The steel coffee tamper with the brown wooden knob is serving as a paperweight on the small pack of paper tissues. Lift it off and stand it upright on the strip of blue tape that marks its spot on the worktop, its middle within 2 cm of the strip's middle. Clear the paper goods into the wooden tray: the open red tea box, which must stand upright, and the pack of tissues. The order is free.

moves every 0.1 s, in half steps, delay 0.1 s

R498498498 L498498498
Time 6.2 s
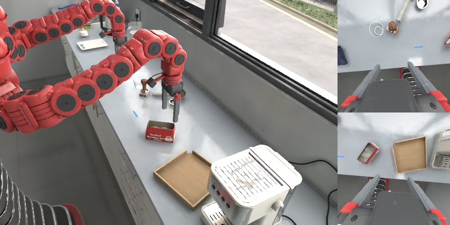C537 R509655455500600500546500411080e468592429 L443664582500600500546500411080e397599564

R500506510502504498500
R502522528503510495500e502524520
R505544550504518491500e497550533 Le507500503
R507564572505526487500
R505580587506532482500
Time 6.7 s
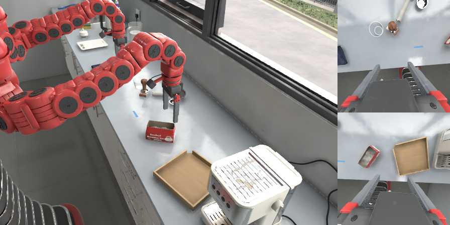C537 R510660462503600501538500408080e468598432 L443664582500600500546500411080e397600564

R500590594506536480500e474576561 Le502500502
R494592595506538478500e467580564 Le502500502
R488592597507540476500e461576568 Le502500502
R483582583506534478500e460572562 Le506500501
R486562567504526481500e461576557 Le506502501
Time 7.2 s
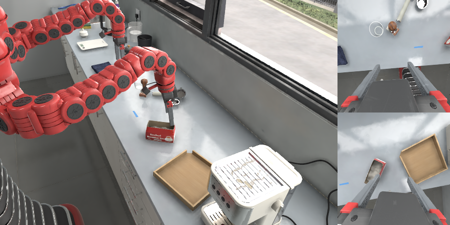C537 R510678480517599501514499401080e462611445 L443664583500600500546500411080e397600564

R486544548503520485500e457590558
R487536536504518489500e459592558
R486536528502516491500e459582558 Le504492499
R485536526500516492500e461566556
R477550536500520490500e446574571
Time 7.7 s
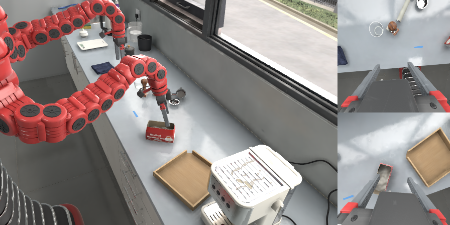C537 R507687488525597501502500400080e454627455 L443665582500600500546500411080e397600564

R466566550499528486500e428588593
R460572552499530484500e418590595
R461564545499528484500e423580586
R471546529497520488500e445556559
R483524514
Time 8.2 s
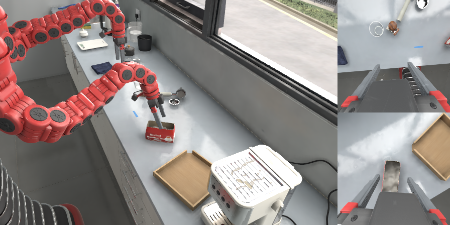C537 R501699497532595495485500401080e440642471 L443664583500600500546500411080e397599564

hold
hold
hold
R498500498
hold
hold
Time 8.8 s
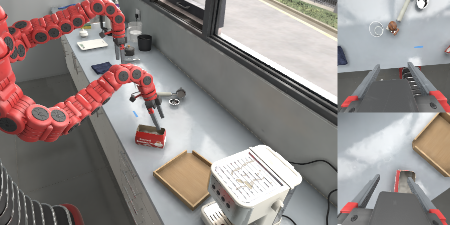C537 R501700498534594494482500402080e438644473 L443664583500600500546500411080e397599564

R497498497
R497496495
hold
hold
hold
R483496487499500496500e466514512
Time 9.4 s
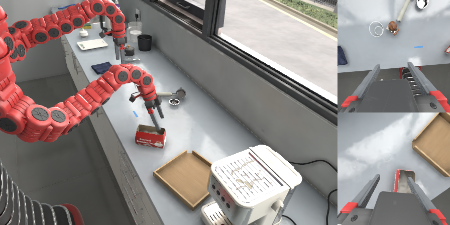C537 R500700498534594494483500402080e438644473 L443664583500600500546500411080e397599564

R463496473498502492500e426528528
R442502457499504488500e385544543
R428516442497506486500e371554546
R437542444494506489500e394568531 Le504496501
R456566456e433578512 Le504496499
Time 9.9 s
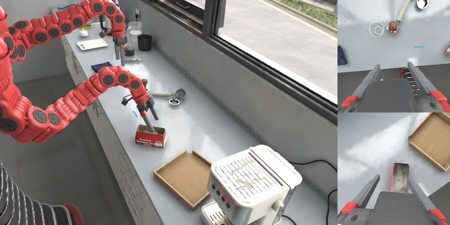C537 R491702492540592495481502402080e418652480 L442664583500600500546500411080e397599564

R478580474
R491582486
R496574493
R499558494
R498536498502500498500
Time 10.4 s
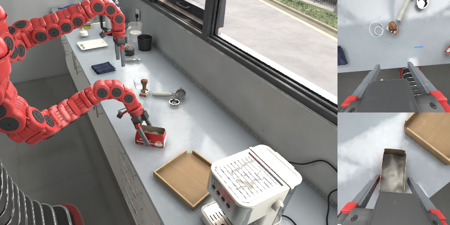C537 R489717489541591491480499402080e414664478 L443664583500600500546500411080e397599564

hold
R498508498
R498502498500500500480
hold
hold
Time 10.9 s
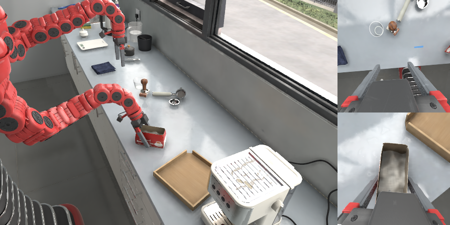C537 R488720489541591491480500402066e414665478 L443664583500600500546500411080e397599564

hold
R499496496
R502478491500500500493
R507456486500500500504
R513438483
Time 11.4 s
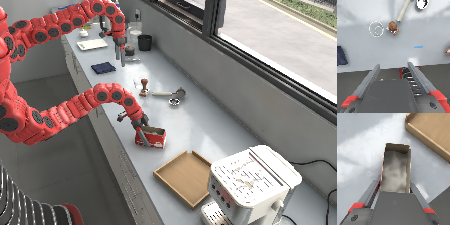C537 R489718488541591492480500402065e414664478 L443664583500600500546500411080e397599564

R512430481
R511446485
R506464490
R501484496
hold
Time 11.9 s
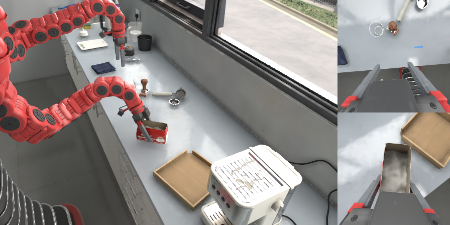C537 R491709486541591491480500402065e416660479 L443664583500600500546500411080e397599564

hold
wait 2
R516494478500490500500
R534488458500480500500
R557482430502468500500
R573478411502460498500
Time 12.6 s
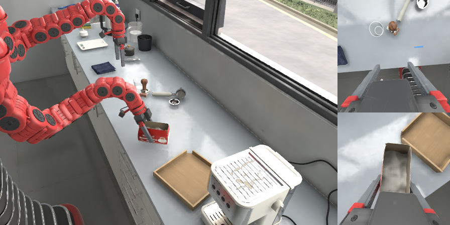C537 R495708481541591495489500401065e419659476 L443664583500600500546500411080e397599564

R584476396500454498500e580490425
R587478391500452498500e590486413
R588482389500450498500
R588488389500448500500
R587496389500448500500
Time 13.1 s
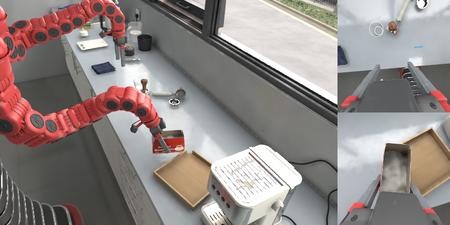C537 R512705461541591508521499402065e437657459 L443664583500600500546500411080e397599564

R587504389502448498500
R587512389502448498500
R586516387502448498500
R581526390502448500500e596480309
R575528392504452499500e592466310
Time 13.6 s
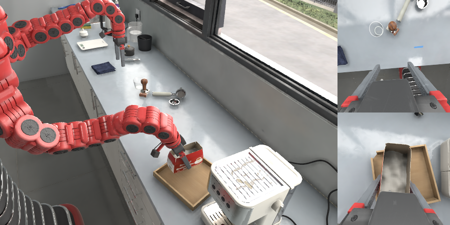C537 R530708441535591521555498416065e457655427 L443664583500600500546500411080e397599564

R560536407504464499500e577466346
R540544430506476499500
R522544458
R509538477e519482457 L496498501
R502524489
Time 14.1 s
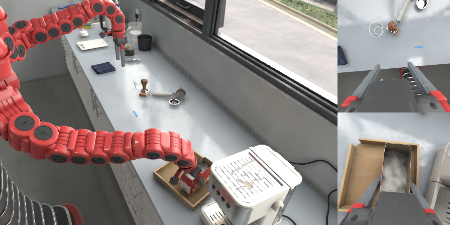C537 R539717427530591529569500427065e468650404 L443664582500600500546500411080e397599564

hold
hold
hold
hold
R498500500500498500515
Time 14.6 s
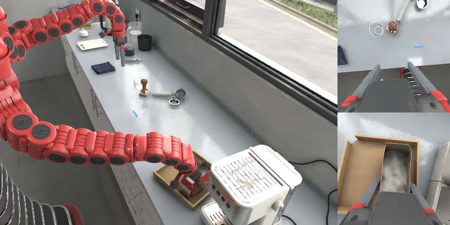C537 R539719427531591529569500427065e468649403 L443664582500600500546500411080e397599564

hold
hold
R498496500500500500500
R496494501 L500498500500500498486
R493472497 L513510505503498493500
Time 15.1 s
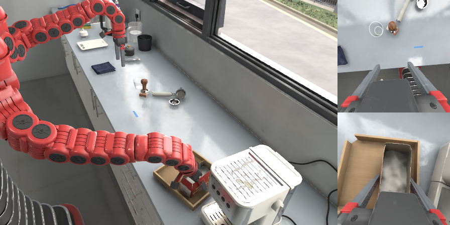C537 R539719427530591529569500428080e468649403 L443664582500600500546500411080e397599564

R488446492 L532526516508494488500e512528497
R485414487 L557548527512492481500
R479398486500502500500 L575564535515488474500
R479386486498510502500 L591574542518486468500
R477386487495520507500e494448522 L598580544521486465500e523592485
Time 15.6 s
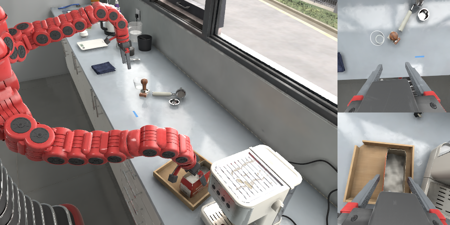C537 R536704425531591528568499427080e465647405 L454674588512599507551500414066e400605564

R476400493492532512500e499432523 L600582546523486464500
R477420497491542514500e499428523 L598580544523486464500
R477432499491546516500e501432522 L586570539522486469500
R477438499491548516500e504434520 L570554532519488473500
R476442501492550518500e512432516 L545534519515492483500
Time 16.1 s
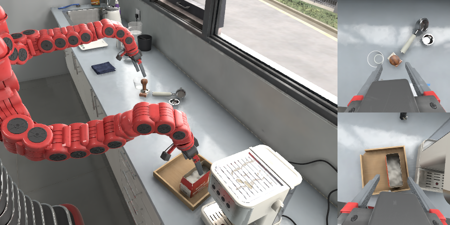C537 R533687424530594516547500411080e464635410 L472689596530593521559500419066e406619561

R474444504494550518500e517432513
R474442502494550520500e518424506 L507504505
R474444502496548519500e523422501
R478448501496544517500e522420499
R480460502497536515500e520430500
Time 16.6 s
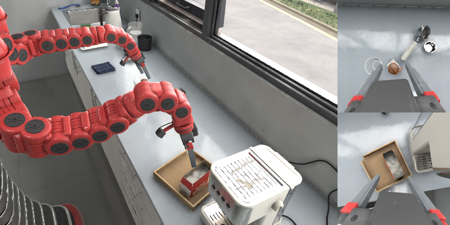C537 R528677425521598503515500401080e467621411 L476691597534591525560500420066e407621560

R486470501500524508500e513452495
R492482500499514504500
R494492499500506502500 L498498498
hold
hold
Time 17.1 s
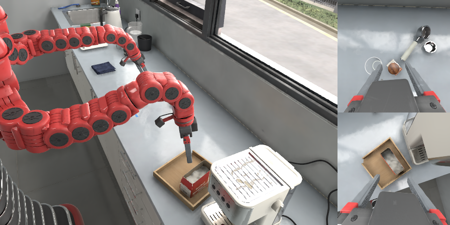C537 R527674425518598501504500400080e468615410 L476691597534591525560500420066e407621560

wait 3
L496496499
L494496499
hold
L496496501
R496496501
hold
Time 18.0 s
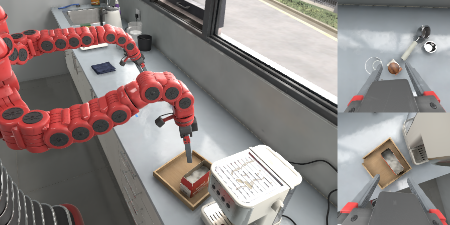C537 R527674425518598501504500400080e468615410 L475691597534591525560500420066e407620560

hold
hold
L496518499
L498538500
L498558500
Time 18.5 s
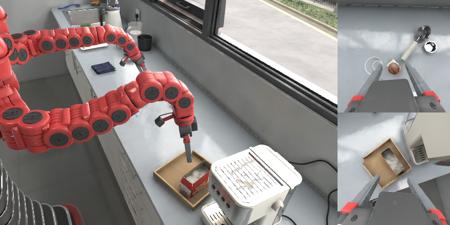C537 R527673425518598501504500400080e468615411 L475693597533591525560500420066e407622560

L500568502
L500564500
R498498498 L498552500
L500530500
L496514501
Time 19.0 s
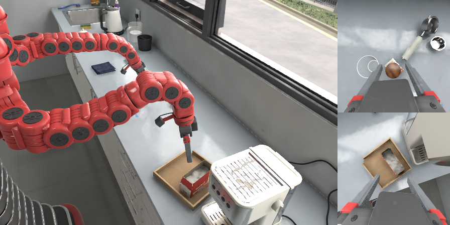C537 R527673425518598501504500400080e468615411 L476705598534591525560500420066e409628560

hold
L496500499500500500464
hold
hold
hold
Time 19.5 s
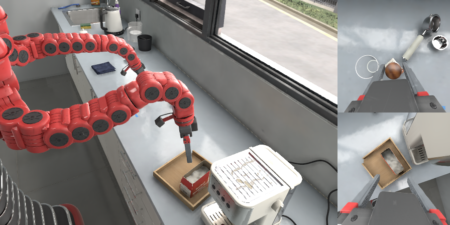C537 R527673425518598501504500400080e468615410 L476706598534591525560500420041e409628560

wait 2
L498494498
L498478498
L498458498
L498442500
L498438500
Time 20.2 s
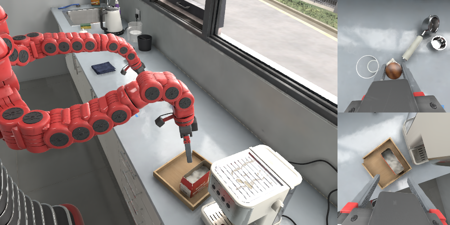C537 R527673425518598501504500400080e468615411 L476703598533591525560500420041e408625560

L498452498
hold
hold
hold
hold
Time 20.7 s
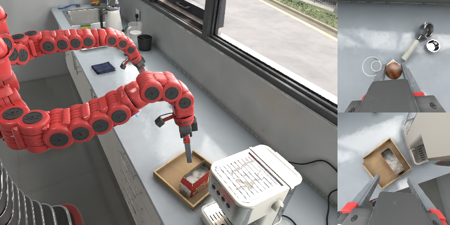C537 R527673425518598501504500400080e468615410 L476696598533591525560500420041e408623560

hold
Re505500503 L498496498e502518500
Le502534498
L500496500e501544494
Re504496501 L498496502e504548491
Le508542488
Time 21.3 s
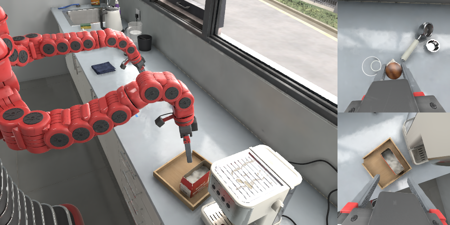C537 R527674425518598501504500400080e468616410 L476696598534591525560500420041e407628560

Le511538483
Le513536483
L497500497e512536479
L491504477e509544465
L489506451e505548446
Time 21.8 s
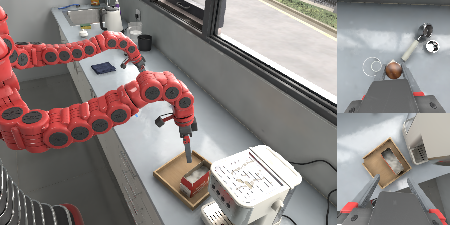C537 R527674425517598501504500400080e468614410 L476696598534591525560500420041e409636556

L485510421
L480512398500500500500
L479510384e511558361
L475512374e520556344
L472518369e520554336
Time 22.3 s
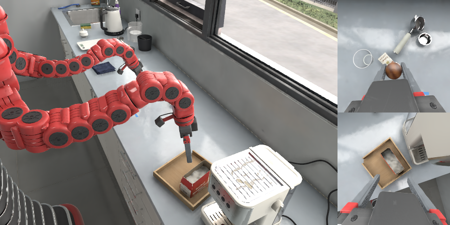C537 R527673425517598501504500400080e468615410 L473698581535590525559499419041e410648533

Re505500505 L470522363e514550339
L470522363
L470520363
L473530383
L481540414
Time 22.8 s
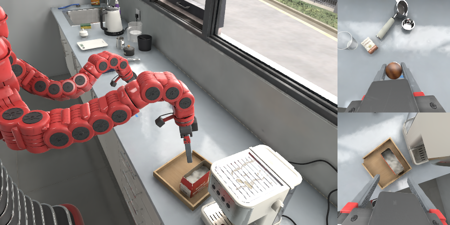C537 R527674425517598501504500400080e468615410 L468702555535590525560499420041e410656502

L489548449
L495544475
R497498503 L498528490
hold
L498504498
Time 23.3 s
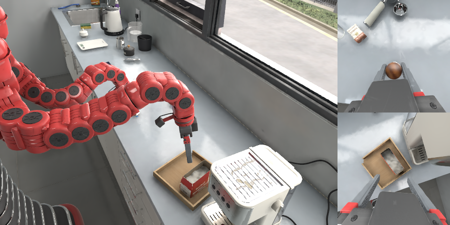C537 R527674425517598501504500400080e468615410 L466711546534591525560500420041e408661496

hold
hold
hold
L496498501500500500525
hold
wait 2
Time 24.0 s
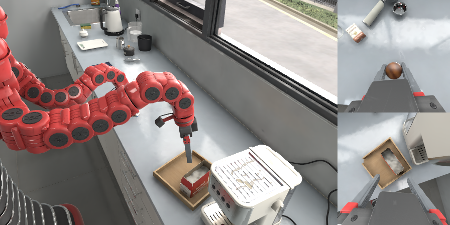C537 R527674425518598501504500400080e468615410 L466711546534591525560500420049e408661496

L498498500
hold
hold
L503484505
L513460512
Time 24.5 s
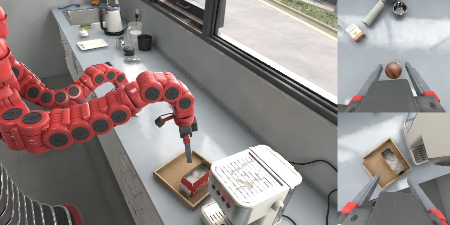C537 R527674425518598501504500400080e468615410 L467711546534591525560500420066e408661496

L523436530502498498500
L532420552503492495497
L530434583508484490500
L522466612513474485500
L512496632518466478500
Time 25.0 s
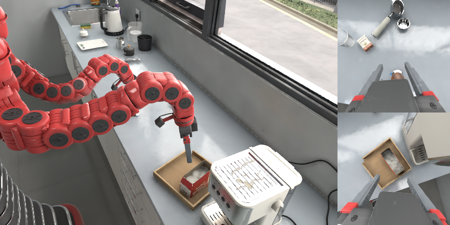C537 R527674425518598501504500400080e468615410 L472699558535588531566501424063e412655506

L504516642521462475500
L499526646526460476500
L499530646528460478500
L496528634526464480500
L496526613521470483500
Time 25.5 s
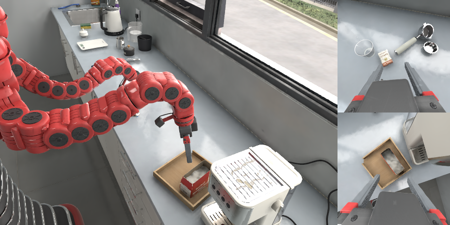C537 R527674425518598501504500400080e468615410 L473704585534577554583501445063e411664519

L495514583515478486500
L496508546
L496500521
hold
L498498502502500498500
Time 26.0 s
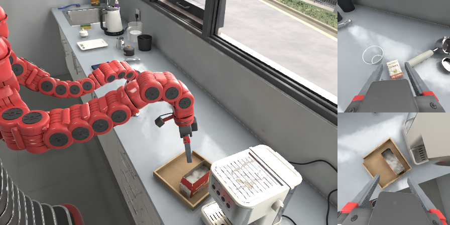C537 R527674425518598501504500400080e468615410 L473706596533571562588500453063e411666524

hold
L498498500
hold
L498502500
L500518502500506500500
L503538503500510500500
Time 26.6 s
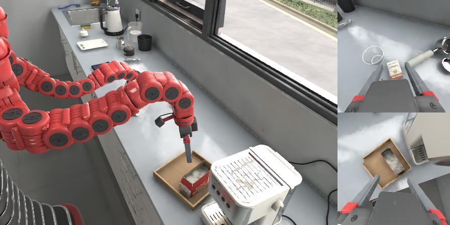C537 R527674425518598501504500400080e468615410 L473707596534571562588500453063e410667524

L504558507
L504568507
L499566504500504500500
L500550502
L498532500
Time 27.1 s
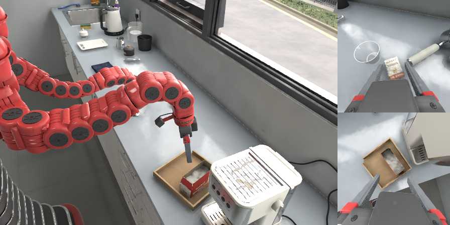C537 R527674425518598501504500400080e468615410 L474718597536571561586500449063e408672527

hold
hold
L498500500500500498472
hold
hold
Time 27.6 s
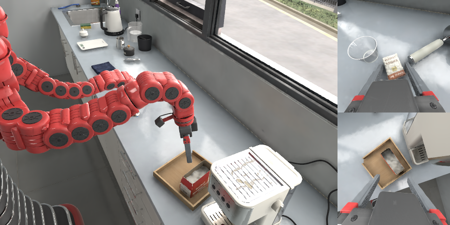C537 R527674425518598501504500400080e468615410 L474721597536571561586500449054e407673527

L500500498500500500500
hold
hold
L500494498
L502472491
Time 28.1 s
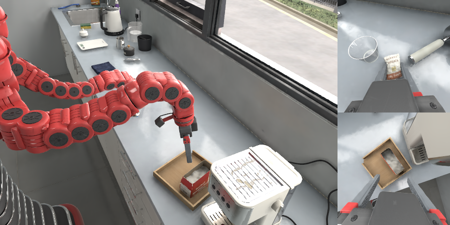C537 R527674425518598501504500400080e468615410 L474721597536571561586500449036e408673527

L503448485
Re502502502 L504428481e514464481
Re501502504 L502428479e514462481
L501444485
hold
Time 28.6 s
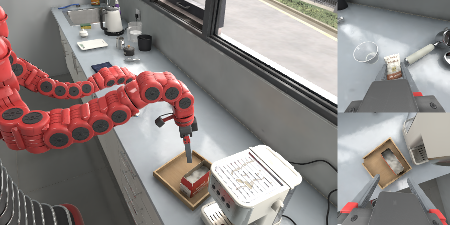C537 R527673425518598501504500400080e468615411 L475711594537571561586500448036e409668523

hold
hold
hold
L502472489500502500500
L505452474500506500500
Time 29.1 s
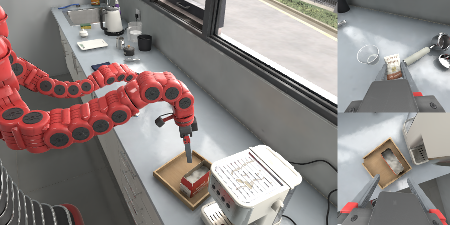C537 R527674425518598501504500400080e468615411 L475709593536571561586500449036e410667522

L517450437500516500500
L528462402500526500500
L537480369500536500500
L540494354500540500500
L543498348502540500500
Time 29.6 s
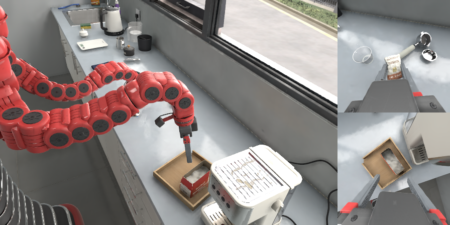C537 R527674425517598501504500400080e468615411 L480702577545571554577500436036e410665509

L543502348502540500500
L542502346500540500500
L541500348500540500500
L542500346500542500500
L540502346500542500500
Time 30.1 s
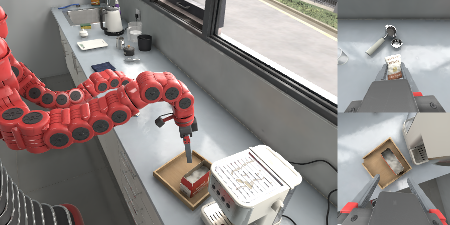C537 R527674425517598501504500400080e468615411 L489702547558571540557500418036e407665492

L540504344500542500500
Re503500503 L539504342500542500500e495506450
Re503502503 L538502344500542500500e497506456
L538500344500542500500
L538500344498542500500
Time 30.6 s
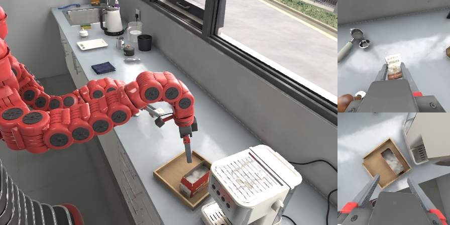C537 R527674425518598501504500400080e468615411 L497703517567571523531501405036e406665481

R496498501 L536502343498542498500
Re502500502 L536500345498542498500e513500477
L536500345498542498500e519496484
L536500345500542500500
L536496347500542498500
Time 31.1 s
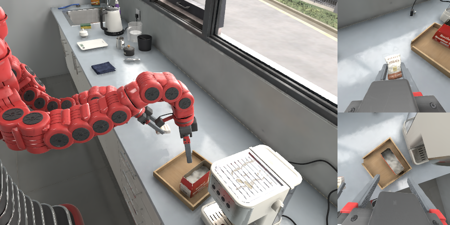C537 R527674425517598501504500400080e468615411 L505704486570571503504500400036e409664476

L534500343500542498500
L534498343498542498500
L534498343498544498500
L529506349498542500500
L523526370498538500500e578444520
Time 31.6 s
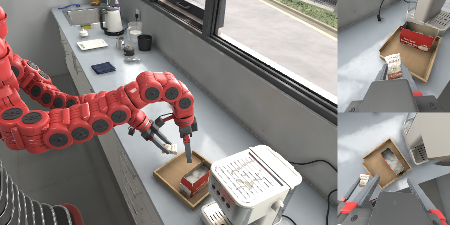C537 R527674425518598501504500400080e468615410 L513704454569571483475501403036e418657476

L517546400498530500500e576448510
L510562441496518501500e558468504
R496496501 L505566474e545482500
L501558496e530496498
L500542502e522500495
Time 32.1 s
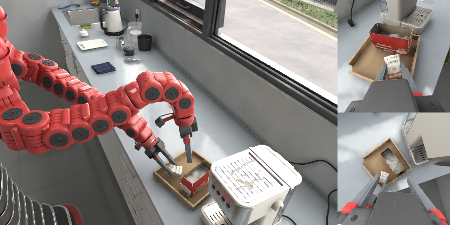C537 R527674425518598501504500400080e468615411 L516716437565571472460501408036e428652476

L499524504e514500497
Le508500498
hold
hold
hold
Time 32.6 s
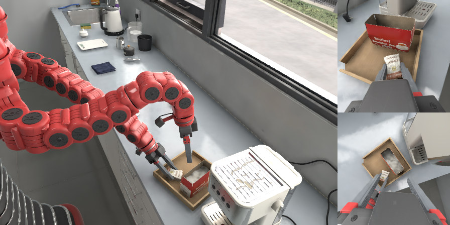C537 R527673425518598501504500400080e468615410 L517720437565570472460500408036e430653476

L494500501500502500525
hold
hold
L494500501500500502500
hold
hold
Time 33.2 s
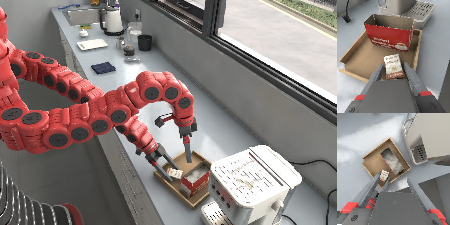C537 R527674425518598501504500400080e468615410 L517720437565570471459500409061e430652476

L492488502e493504504
L486464503e482500512
L479434507e474488522
L470408515
L467396515
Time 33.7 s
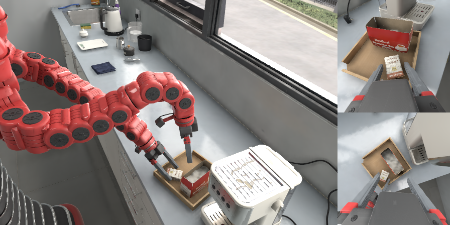C537 R527674425517598501504500400080e468615411 L515715438564571472460500409061e426651479

R496496501 L465402518
L464410514e462474512
L468414513e456494485
L468424515e452514457
L469436517e455522442
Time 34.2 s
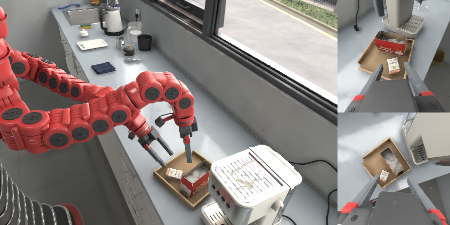C537 R527674425517598501504500400080e468615410 L509696440565570471459500409061e417648479

L473460518
L480482512
hold
L495496503
hold
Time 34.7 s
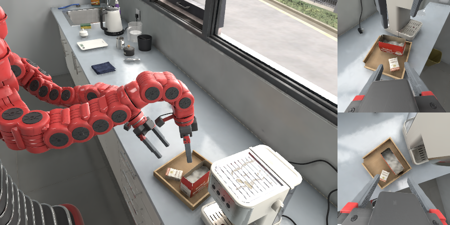C537 R527674425517598501504500400080e468615411 L505690442565571471459500409061e412650473

hold
hold
hold
hold
hold
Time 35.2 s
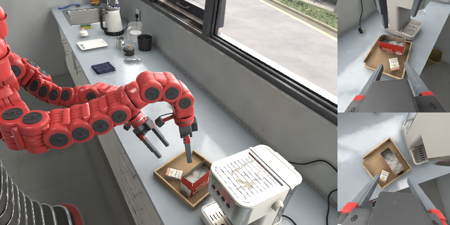C537 R527674425518598501504500400080e468615411 L505690442565571471460500409061e412650473

hold
hold
hold
hold
hold
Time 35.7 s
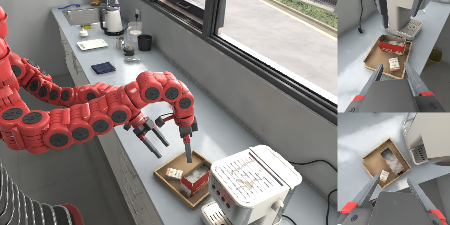C537 R527674425518598501504500400080e468615411 L505690442565571471460500409061e412650472

done
